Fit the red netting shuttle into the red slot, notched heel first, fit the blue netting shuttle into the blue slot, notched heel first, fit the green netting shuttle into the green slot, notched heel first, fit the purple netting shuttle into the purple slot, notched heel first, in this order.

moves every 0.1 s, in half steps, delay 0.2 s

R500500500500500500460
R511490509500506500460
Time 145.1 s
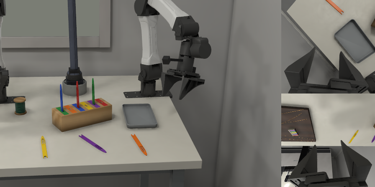C522 R382653601516590459589505546075 L535656628487594468428513568075

R528474525503512499460
R558454541501516498475
R591434551499514497500
R617422551495510496500
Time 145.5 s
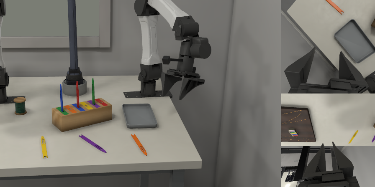C522 R383653601515590460589505545020 L535656628487594468428513568075

R633422550493508495500
R641432551495506496500
R644444555495506496500
R646454555496506498500
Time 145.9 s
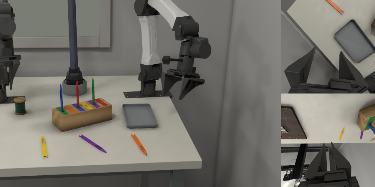C522 R400644607519589459588504547020 L535656628487594468428513568075

R650460557496506498500
R648464556496504498500
R646466555495504496500
R641470553493502495500
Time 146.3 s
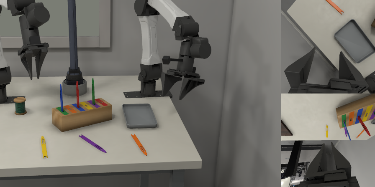C522 R421637615523588458586502551020 L535656628487594468428513568075

R634478552495500496500
R621486547495498498500
R602494541496498498500
R575498529497498501500
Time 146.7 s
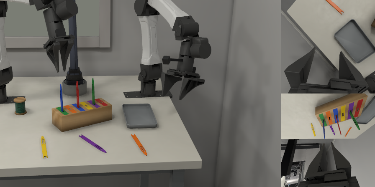C522 R441633623528586457584500555020 L535656628487594468428513568075

hold
R519502506498500504500
R504500500
hold
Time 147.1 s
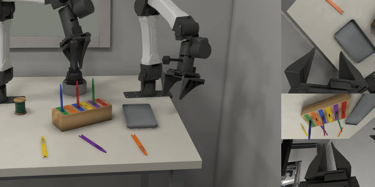C522 R453633628530585457582500557020 L535656628487594468428513568075

hold
R505510489495492496500
R508524482493482490500
R504550476493480490500
R502574477494482493500
R507590470497488497500
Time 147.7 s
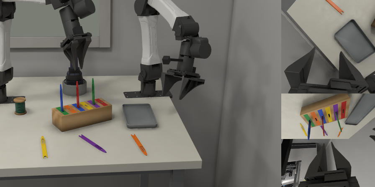C522 R453633627531585457582500558020 L535656628487594468428513568075

R516598468501494498500
R518588473502496501500
R511574479503498503500
R509560484505500504500
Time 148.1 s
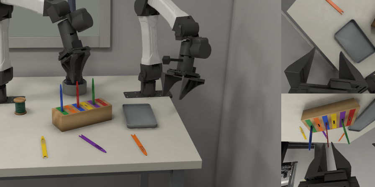C522 R451646625531586459578502563020 L535656628487594468428513568075

hold
hold
R504516495502500501480
hold
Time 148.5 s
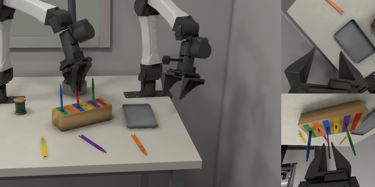C522 R452653623529587460578503563020 L535656628487594468428513568075

hold
hold
R497516497
hold
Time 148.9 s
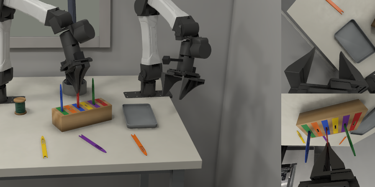C522 R453653623530586460578502563002 L535656628487594468428513568075

hold
R485498504502500510500
R475476513504502517500
R471448516503502519500
R473420517
R477400514501506513500
R484400521500510511500
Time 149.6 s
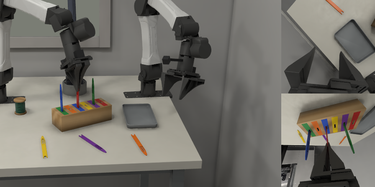C522 R453650623530587460578502563002 L535656628487594468428513568075

R501424548499512508500
R524454578498512505500
R560484598498506504500
R589506596499502502500
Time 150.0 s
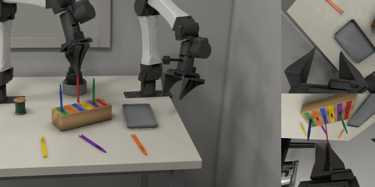C522 R453635625530586458579502561002 L535656628487594468428513568075

R610518553498498495500
R613526506498498490500
R583532480499500493500
R557530475497502497500
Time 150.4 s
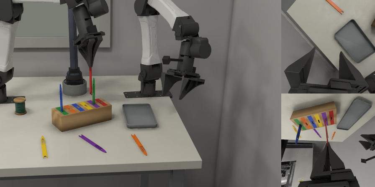C522 R462634637531586459578502563002 L535656628487594468428513568075

R535522480499502497500
hold
hold
hold
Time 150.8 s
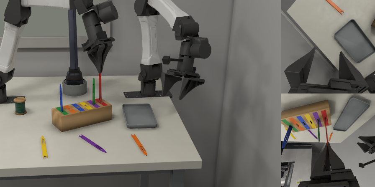C522 R471639637531586459578502563002 L535656628487594468428513568075

R514502489498498499500
R516504489497496501500
hold
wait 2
R510502491498500499500
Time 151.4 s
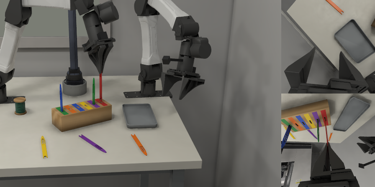C522 R471639637531586459577502564002 L535656628487594468428513568075

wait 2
R508510492499500502500
R508518492500500504500
R510526493
R510530491501500507500
hold
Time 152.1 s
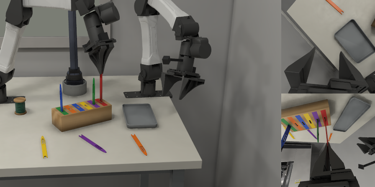C522 R471640636531586459577503564002 L535656628487594468428513568075

hold
hold
hold
hold
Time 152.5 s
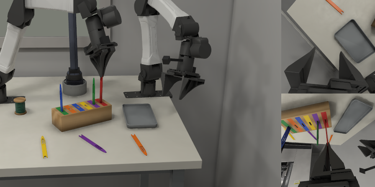C522 R472642636528587460577505564002 L535656628487594468428513568075

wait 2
R520506489499504487500
R527512488498506475500
R523528488500506476500
R510544491500506480500
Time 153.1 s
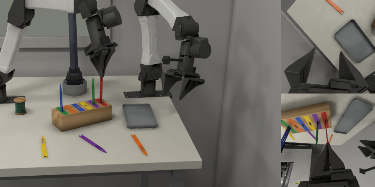C522 R472643636528587460577505564002 L535656628487594468428513568075

R502536495500506485500
R497524497500504489500
R496510498501504492500
hold
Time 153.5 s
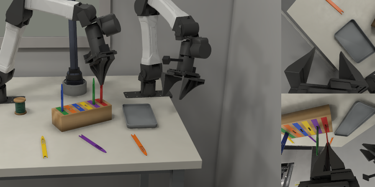C522 R472651636529587460578503563002 L535656628487594468428513568075

hold
hold
R500490496501504494514
hold
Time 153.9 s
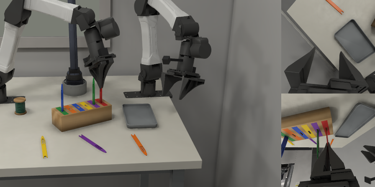C522 R471653636530586460578503563002 L535656628487594468428513568075

hold
hold
R500490496501502494500
hold
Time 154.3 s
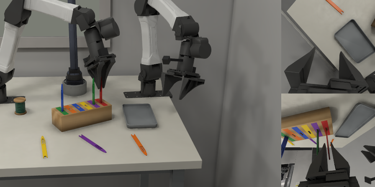C522 R471653636530586460578502562016 L535656628487594468428513568075

hold
R477464512499502502500
R457436527499502508500
R448404534499498506500
R441376529498494504504
R428374499499490497500
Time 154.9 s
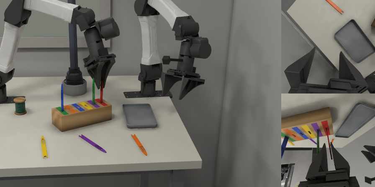C522 R471653637529587460578503562016 L535656628487594468428513568075

R407394463500490496500
R387426429500490496500
R380456406500490496500
R373490396501492498500
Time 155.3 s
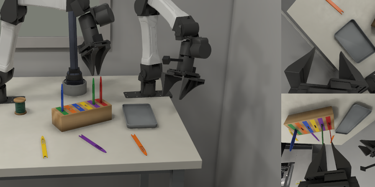C522 R465640639530586460577503564020 L535656628487594468428513568075

R384512405501492498500
R407520424502494496500
R426522444500496496500
R454516466500498496500
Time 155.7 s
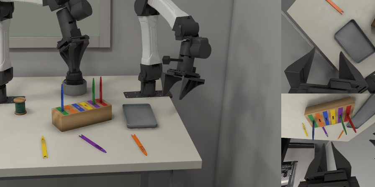C522 R447635625529587460578503562020 L535656628487594468428513568075

R474508484500498496500
hold
hold
hold
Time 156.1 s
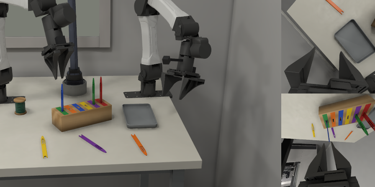C522 R437639618528588460579503562020 L535656628487594468428513568075

hold
hold
hold
hold
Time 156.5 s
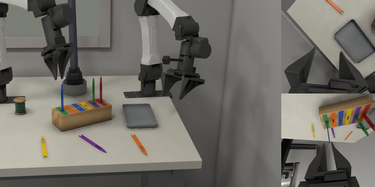C522 R437639618528588461578502562020 L535656628487594468428513568075

R518504499497498488500
R532518497495498482500
R533552488496498485500
R529582478497498492500
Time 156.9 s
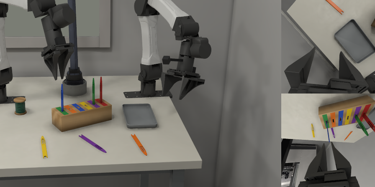C522 R438639618529587461578502562020 L535656628487594468428513568075

R522598470498500495500
R517602470499500497500
R515594472500500500500
R510582476502500501500
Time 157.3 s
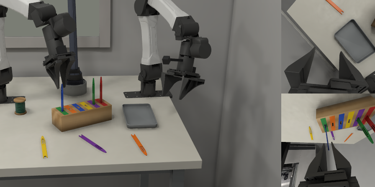C522 R439647617531587460578501562020 L535656628487594468428513568075

R505562483504498502500
R503546488504498502500
R500534491
hold
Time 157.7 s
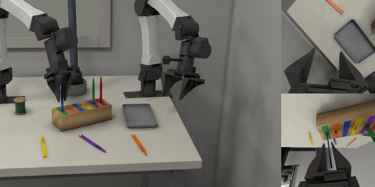C522 R440658615529588461578502562020 L535656628487594468428513568075

hold
R498520499502500501480
hold
hold
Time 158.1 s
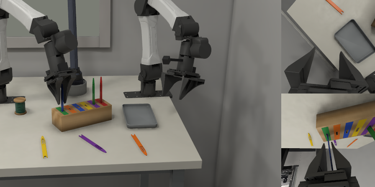C522 R440660614529588462578501562016 L535656628487594468428513568075

hold
hold
hold
hold
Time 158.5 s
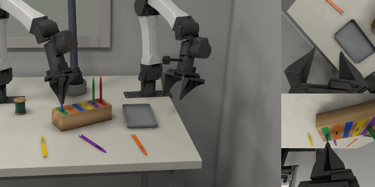C522 R440660614529587461578501562002 L535656628487594468428513568075

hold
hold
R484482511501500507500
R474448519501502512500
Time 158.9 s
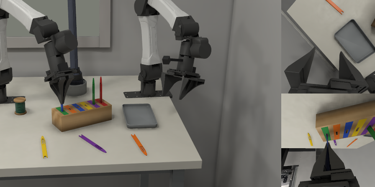C522 R440660614529587461578501562002 L535656628487594468428513568075

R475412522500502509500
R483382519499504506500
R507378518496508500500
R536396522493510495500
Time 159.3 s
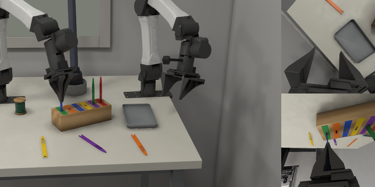C522 R440657615528588462578502562002 L535656628487594468428513568075

R571434538491508490500
R594472550492504488500
R585508546495502496500
R560532533500500504500
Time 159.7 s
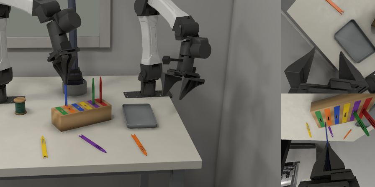C522 R444643616531586458579501561002 L535656628487594468428513568075

R536530512500500504500
hold
hold
hold
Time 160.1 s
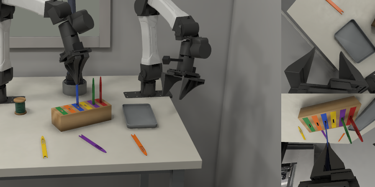C522 R452646624531586460578502563002 L535656628487594468428513568075

R511492490493512495500
R507490488491518496500
R508492492491516496500
R509492495493510497500
hold
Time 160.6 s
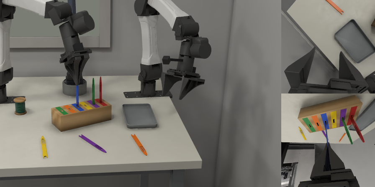C522 R452646623530586459579502561002 L535656628487594468428513568075

hold
R510494498
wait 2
R511496505501490498500
R514496508503482499500
R514496508503484499500
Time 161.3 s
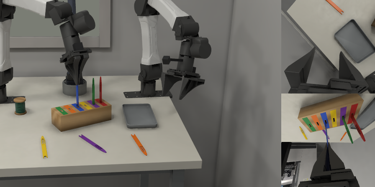C522 R452645623529585457581503559002 L535656628487594468428513568075

R513496506501488498500
hold
hold
hold
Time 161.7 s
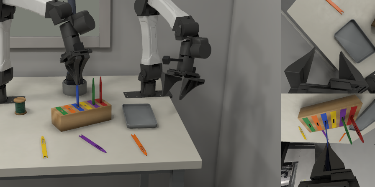C522 R453646624530586458578503562002 L535656628487594468428513568075

R513506499502498501500
R513516499503498503500
R514524498502498505500
R514528498504498506500
hold
R512514499
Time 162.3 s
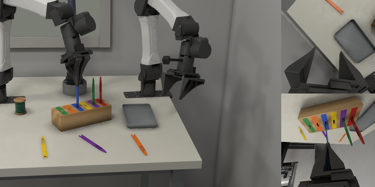C522 R453647624529586459578503562002 L535656628487594468428513568075

R512506499
hold
hold
R521506496495500487500
R529512493493500477500
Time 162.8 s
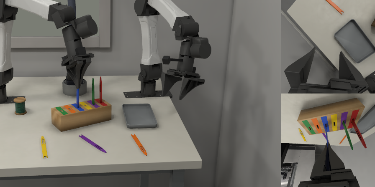C522 R453649624527588460578504562002 L535656628487594468428513568075

R522530490493502477500
R509548489494504480500
R502554490499504488500
R496556494502504496500
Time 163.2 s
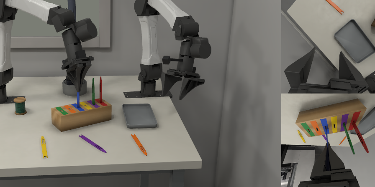C522 R453652624528587460578504562002 L535656628487594468428513568075

R498546495503504499500
R500532496
R500524496504502502500
R499524497504502502500
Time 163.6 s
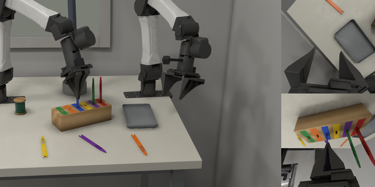C522 R453659623529586459579502561002 L535656628487594468428513568075

hold
R499524497504502502514
hold
hold
hold
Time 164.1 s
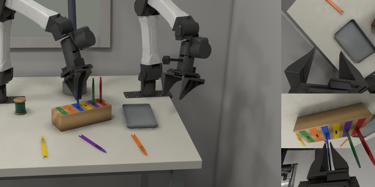C522 R453659623529586459579502561016 L535656628487594468428513568075

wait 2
R481476513502502505500
R466434527501502507500
R457400538
R457366542499504506504
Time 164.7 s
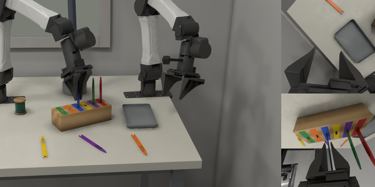C522 R453660623529586459579502561016 L535656628487594468428513568075

R477352542498506504500
R497366542
R535404550500508504500
R566448558503506503500
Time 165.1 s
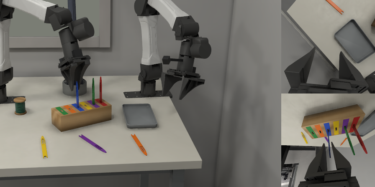C522 R450652626527588460579504562020 L535656628487594468428513568075

R578502556504504506500
R571546547505500509500
R544554530
R519540513500502509500
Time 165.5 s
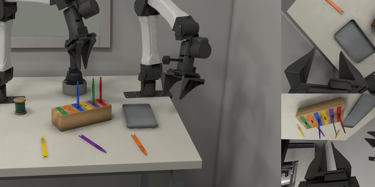C522 R458634633532585458579501561020 L535656628487594468428513568075

R508520501498502504500
hold
hold
hold
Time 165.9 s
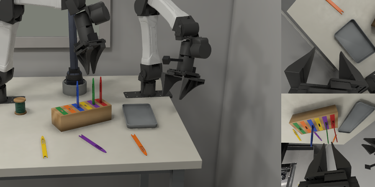C522 R462640637528588461578502562020 L535656628487594468428513568075

hold
R522526484498500495500
R539544471498498490500
R541570461
R535588461500498496500
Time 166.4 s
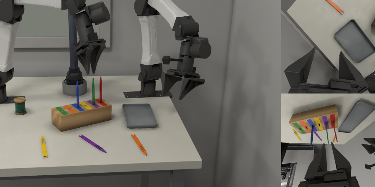C522 R462640637529587461578502562020 L535656628487594468428513568075

R520590465502500501500
R507580475504500506500
R502558486504500506500
hold
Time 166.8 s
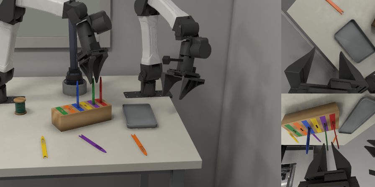C522 R465649632530587460579501561020 L535656628487594468428513568075

hold
R504520495502500501480
R502520496
hold
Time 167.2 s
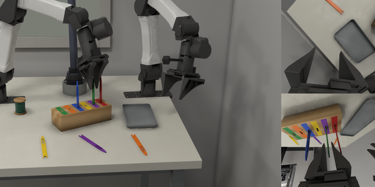C522 R465652631529587460579502561018 L535656628487594468428513568075

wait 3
R483494499501500512500
R470468500501500518500
R468434499
R470400498501500513500
R466374498498498504500
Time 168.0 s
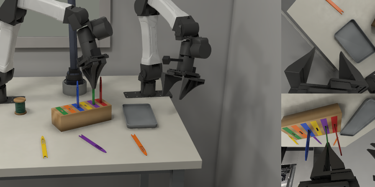C522 R465652631529587460579502561002 L535656628487594468428513568075

R456368500498496495500
R427406496497492492500
R395444486497490492500
R375468461494488489500
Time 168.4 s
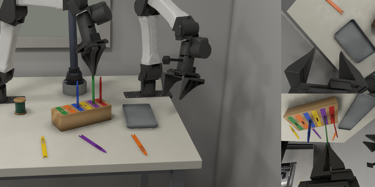C522 R465637631530586459579502562002 L535656628487594468428513568075

R373488431492488488500
R399504406490492487500
R431520393490494489500
R463540414497496497500
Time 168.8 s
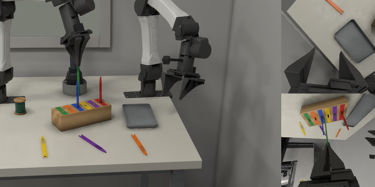C522 R452631629532585459578501563002 L535656628487594468428513568075

R486552443503498503500
R499546471507498505500
hold
hold
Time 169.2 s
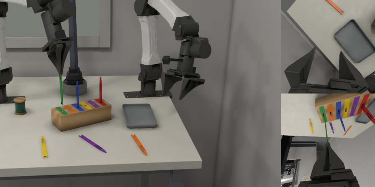C522 R440634616532584457579501561002 L535656628487594468428513568075

hold
R503516497
hold
hold
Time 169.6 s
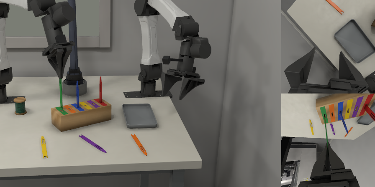C522 R440637614531585458579501561002 L535656628487594468428513568075

R501514498502502501500
R500516500504506500500
hold
R500514500
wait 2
R500512500502502501500
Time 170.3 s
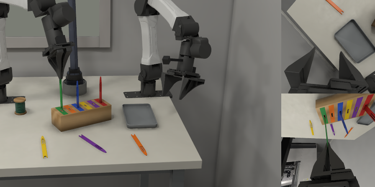C522 R440638614530586458580501560002 L535656628487594468428513568075

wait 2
R502520496505502504500
R505528493507502505500
R506536492508502508500
R506542492509502510500
R506536492
hold
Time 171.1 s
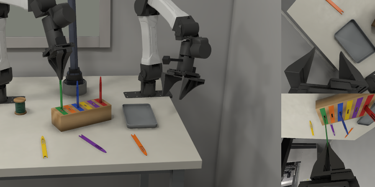C522 R440639614529586459580501560002 L535656628487594468428513568075

hold
hold
hold
R515508487493498490500
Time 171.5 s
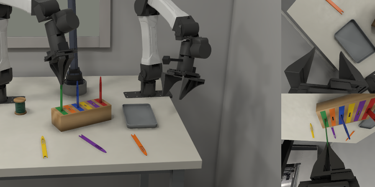C522 R440642614526588461580502560002 L535656628487594468428513568075

R522512479487496481500
R519530482487494481500
R509546489489494484500
R502550495493496490500
R496550498499498497500
R496540498502498501500
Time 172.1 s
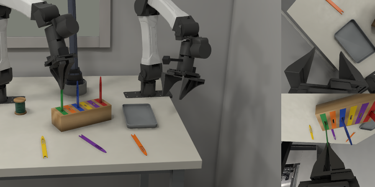C522 R441647614528588461579502561002 L535656628487594468428513568075

hold
hold
R496520498
R496520498502498501514
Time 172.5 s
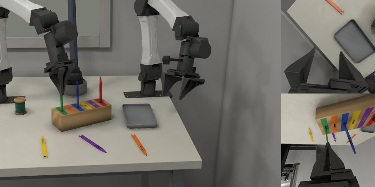C522 R440652614529587460579502562002 L535656628487594468428513568075

hold
hold
hold
hold
hold
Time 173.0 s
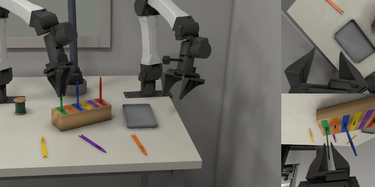C522 R440654614529587461579502562016 L535656628487594468428513568075

hold
hold
R487474514501502503500 L498504479500512489461
R477438527 L494506460501524478500
R475406537499498502500 L481510439502540470500
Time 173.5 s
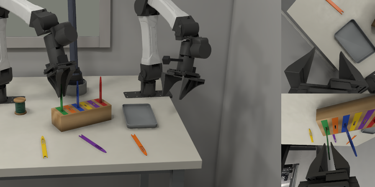C522 R440654614529587460579502562016 L535656628487594468428513568075

R483376538496494494510 L470512419502552466500
R513364515490482483500 L465510410499556462500
R537376490488472473500 L460510412499558462500
R550392465487464470500 L453514423503560464500
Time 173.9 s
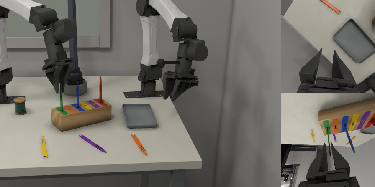C522 R438648616528588462578503562016 L532657624489595472437515576036

R558406451488460468500 L448516434506560466500
R552418446489466471500 L447516437509560465500
R545434448489474475500 L443516440509560465500
R535456461492482483500 L442518444511562465500
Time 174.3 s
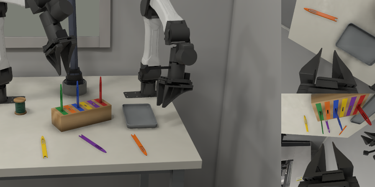C522 R442633616540582459573498568026 L525659615494596474458521588036

R522476475495490491500 L439518449511562465500
R514488484 L438520451513562466500
L438522453513562466500
L435522454513562466500
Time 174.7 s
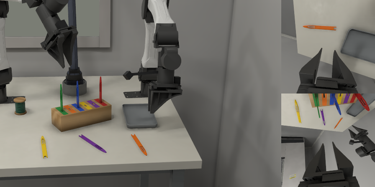C522 R446625609552576460566494575026 L516660606500597477485523596036

L434522456513562466500
L434520460513562466500
L435520465513562466500
L436520467513562464500
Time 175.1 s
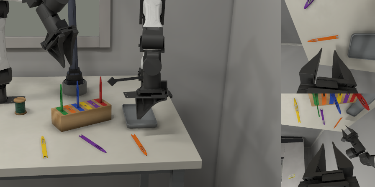C522 R447624609553575461565494576026 L505663597507597479516520597036

L434520471513562464500
L433522473513562464500
L429524478513562464500
L427524481515562465500
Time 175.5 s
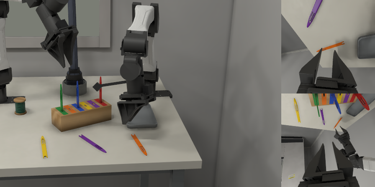C522 R447624609553575461565494576026 L496664591513597479539515591036

L428524486515560465500
L430522485512552468500
L438520486509544474500
L456518490506530481500
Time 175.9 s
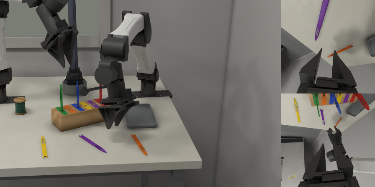C522 R447624609553575461565494576026 L485666586519595477563506578036

L477514492505518489500
L495512498503508493500
hold
hold
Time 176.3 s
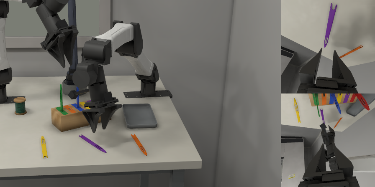C522 R447624609553575461565494576026 L474668582523594473577500564036

hold
L493510486496498509500
L483514475490494522500
L480532476491492531500
L483554484496490533500
L492570492501488527500
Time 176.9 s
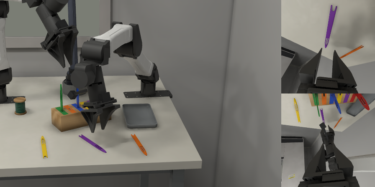C522 R447624609553575461565494576026 L474668582522594473578500563036

L496576494505490519500
L497564497504494511500
L497552501504496506500
hold
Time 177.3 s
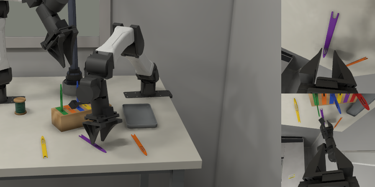C522 R447624609553575461565494576026 L474680583515596478575503566036

L498546504503498503464
hold
L497544501
hold
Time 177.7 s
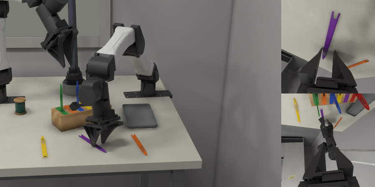C522 R447624609553575461565494576026 L474681583514597478575504567034

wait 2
L503498493497500501500
L521458492493504495500
L536426479483512495500
L545400463468522493500
L544382454458532497500
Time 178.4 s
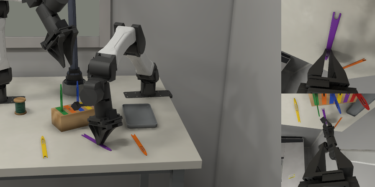C522 R447624609553575461565494576026 L476681584515597480574502567012

L540374448448540499500
L534388454445546500500
L525412463445550500500
L518434473451552498500
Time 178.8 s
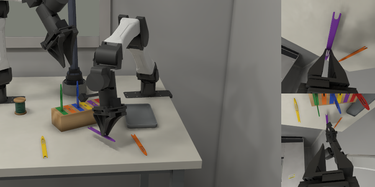C522 R447624609553575461565494576026 L481670581513594467581509558012

L516446479452552499500
L511444479452550499500
L509440480450550500500
L508436482450550500500
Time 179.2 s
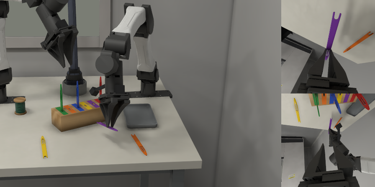C522 R447624609553575461565494576026 L484663580506587450591516539012

L505436485449550502500
L503438488450550500500
R510496491502498496500 L503442493452550501500
R525496493515498491500 L503446497452550501500
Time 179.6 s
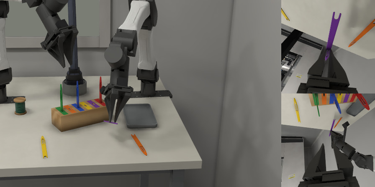C522 R447624609553575461565494576026 L486658581496577437596520519012

R544498495531496485500 L503448499452550501500
R564500484544498480500 L499448502452550501500
R581504474556500477500 L498448505450550500500
R593510462566502474500 L495446507450550500500
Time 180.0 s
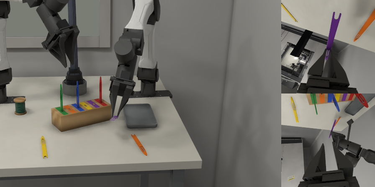C522 R448624608554575462564492576026 L487655582485568429598522501012

R602512453569504473500 L493446510450550500500
R603514440563504475500 L494446513450550500500
R594516436554504476500 L494448515450552500500
R568514449539502482500 L494450519451552498500
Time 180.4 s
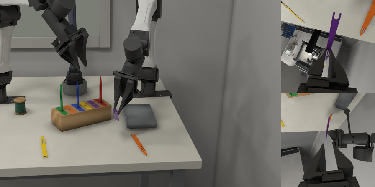C522 R462623600563575479562468571026 L488652584470555422595520477012

R539512467525502489500 L492452523451552498500
R514508489 L491454526451552498500
R502508501 L489456530451552498500
L489458535450550500500
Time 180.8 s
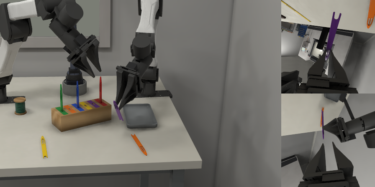C522 R473624591570571487559453565026 L489649587456543421589514457012

R499506502506500501500 L488460538450550500500
L486466542452550499500
L485470544454548500500
L488474543459542499500
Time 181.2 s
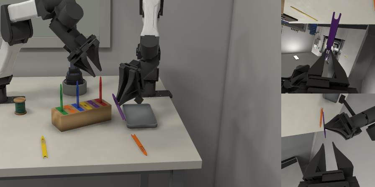C522 R473623591570570489559452565026 L489647591442531425580506441012

L492482538466534498500
L496486529476524500500
L501490518485514500500
L501490512489506500500
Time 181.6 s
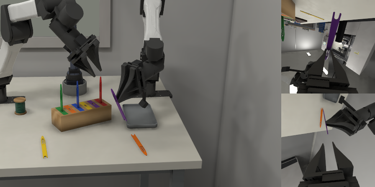C522 R473623591570570489559452565026 L488647596432523431571499430012

L501490507
hold
hold
R518502495490504498500
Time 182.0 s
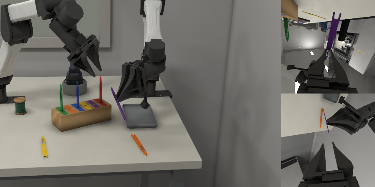C522 R473623591570570489559452565026 L488647597428520433568497426012

R536498494478506495500
R547516503477506498500
R553536514478506501500
R561556520483502504500
R563578517491502505500
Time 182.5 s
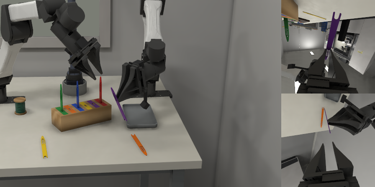C522 R474625591570571488560453565026 L488647597428520433568497426012

R557584505497502503500
R547582497498504504500
R537576495501502503500
R529572498504502506500
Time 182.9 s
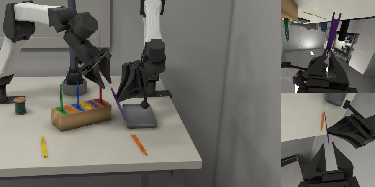C522 R481636596567573486561458567026 L488647597428520433568497426012

hold
hold
hold
R511524500501502503474
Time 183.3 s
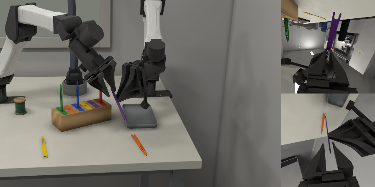C522 R484642595566574486561458567026 L488647597428520433568497426012

R509524500
hold
hold
hold
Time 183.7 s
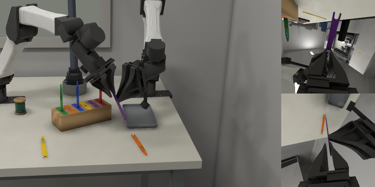C522 R485643596566574486561458567003 L488647597428520433568497426012

hold
L500488504494502499517
hold
hold
hold
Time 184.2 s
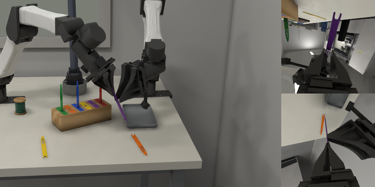C522 R485643596566574486561458567002 L488647597428520433568497426021

L507498518501504498500
L518512543511506496500
R491504505499504506500 L534516557521504487500
R470468519494510513500 L549516558526500475500
R444438543488516523500 L547518551534498462500
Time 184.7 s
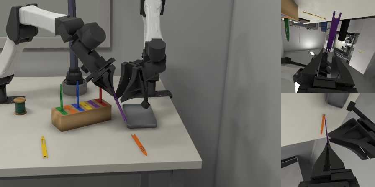C522 R485643596566574486562458567002 L488646598428520433567496426029

R421416576482520531500 L538518538537500455500
R407392608474524534500 L533512525535502450500
R401382627465526535500 L532510521533502449500
R397406634461528533500 L531514524533502449500
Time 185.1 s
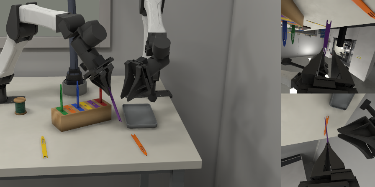C522 R482643597560578482567464565002 L494648603431533436567497426029

R400452633462530536500 L528518525535502450500
R409504624467528536500 L527516518534502454500
R423544610475524533500 L523510512527502459500
R444570589483516530500 L515502505
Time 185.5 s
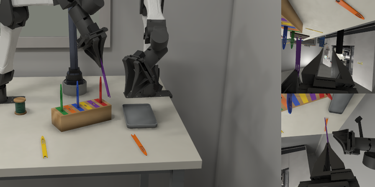C522 R472626618550579465574482565002 L497645603440553440566490425029

R465580559492508527500 L509498500511502481500
R483568530497506521500 L503498497505500489500
R497544507499504513500
R502524496
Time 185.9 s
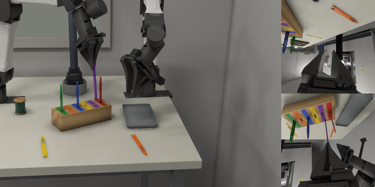C522 R465636633536584459578498563002 L498644604447564445564488424029

hold
R502520495 L500500496
hold
hold
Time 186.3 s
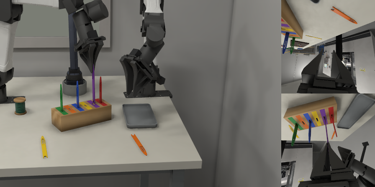C522 R464638633533585458578500563002 L499644604447565445564487424029

R495498498497500501500
R487484499495496498500
R487480499
R487480499495498496500
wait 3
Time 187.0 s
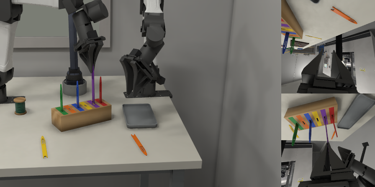C522 R464637633534584458577501563002 L499644604447565445564487424029

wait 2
R499512497498500504500
R503530497500500509500
R506540496501500512500
R507546494
R507546494501500512500
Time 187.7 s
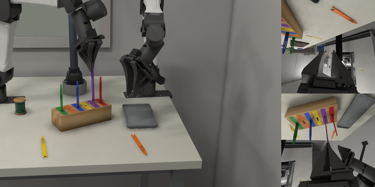C522 R463636633534584458577500563002 L499644604447565445564487424029

R506536496
hold
hold
hold
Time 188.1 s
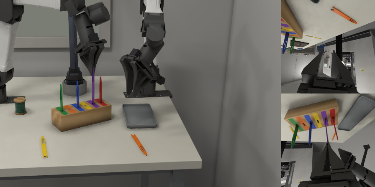C522 R464640633531585459577502563002 L499644604447565445564487424029

R514512493497502492500
R524512491492504483500
R520528494492506483500
R512540497493506486500
R503536499494504489500
R499526502495504491500
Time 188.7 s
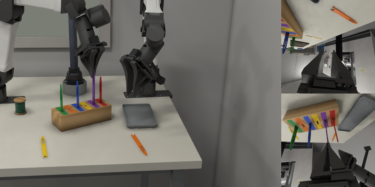C522 R465643633531585459578502563002 L499644604447565445564487424029

R499512502496502494500
hold
hold
hold
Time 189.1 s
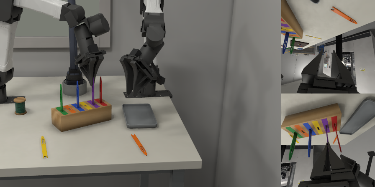C522 R464650633532585458578502562002 L499644604447565445564487424029

R500492500496502494514
hold
hold
hold
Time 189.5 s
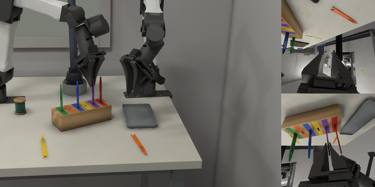C522 R464650633532585458578502562009 L499644604447565445564487424029

R502486501
hold
hold
hold
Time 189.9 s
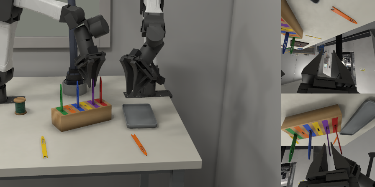C522 R464651633532585458578502562016 L499644604447565445564487424029

R478460510497502501500 L500500496501502498540
R456432520499504508500 L500500496501502498540
R442400532 L500500496501502498537
R433370538500500504540
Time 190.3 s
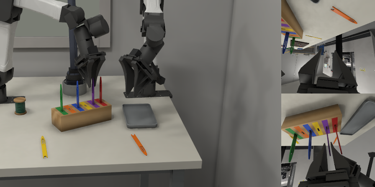C522 R464651633531585458579502562016 L499644604447565445564487424049

R415368530500498500540
R391386520501498498540
R387418509502500501522
R398448503502500501500
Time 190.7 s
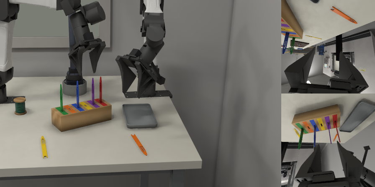C522 R458637637531585458578502562056 L499644604447565445564487424075

R424476499
hold
R470508504504498506500
hold
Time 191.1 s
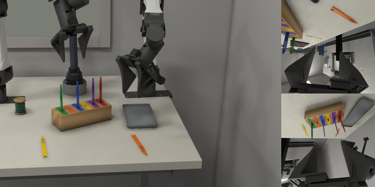C522 R446628637533584457579500561075 L499644604447565445564487424075

hold
hold
hold
hold
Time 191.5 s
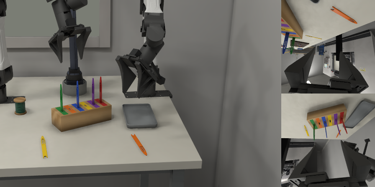C522 R445628637532584457579501561075 L499644604447565445564487424075

hold
hold
hold
hold
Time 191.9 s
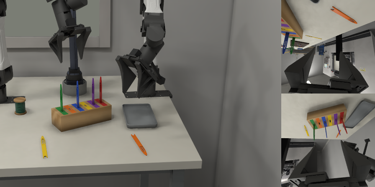C522 R445628637532584457579501561075 L499644604447565445564487424075

hold
hold
hold
hold
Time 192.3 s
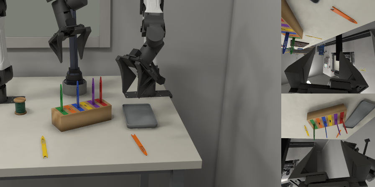C522 R445628637532584457579501561075 L499644604447565445564487424075

done
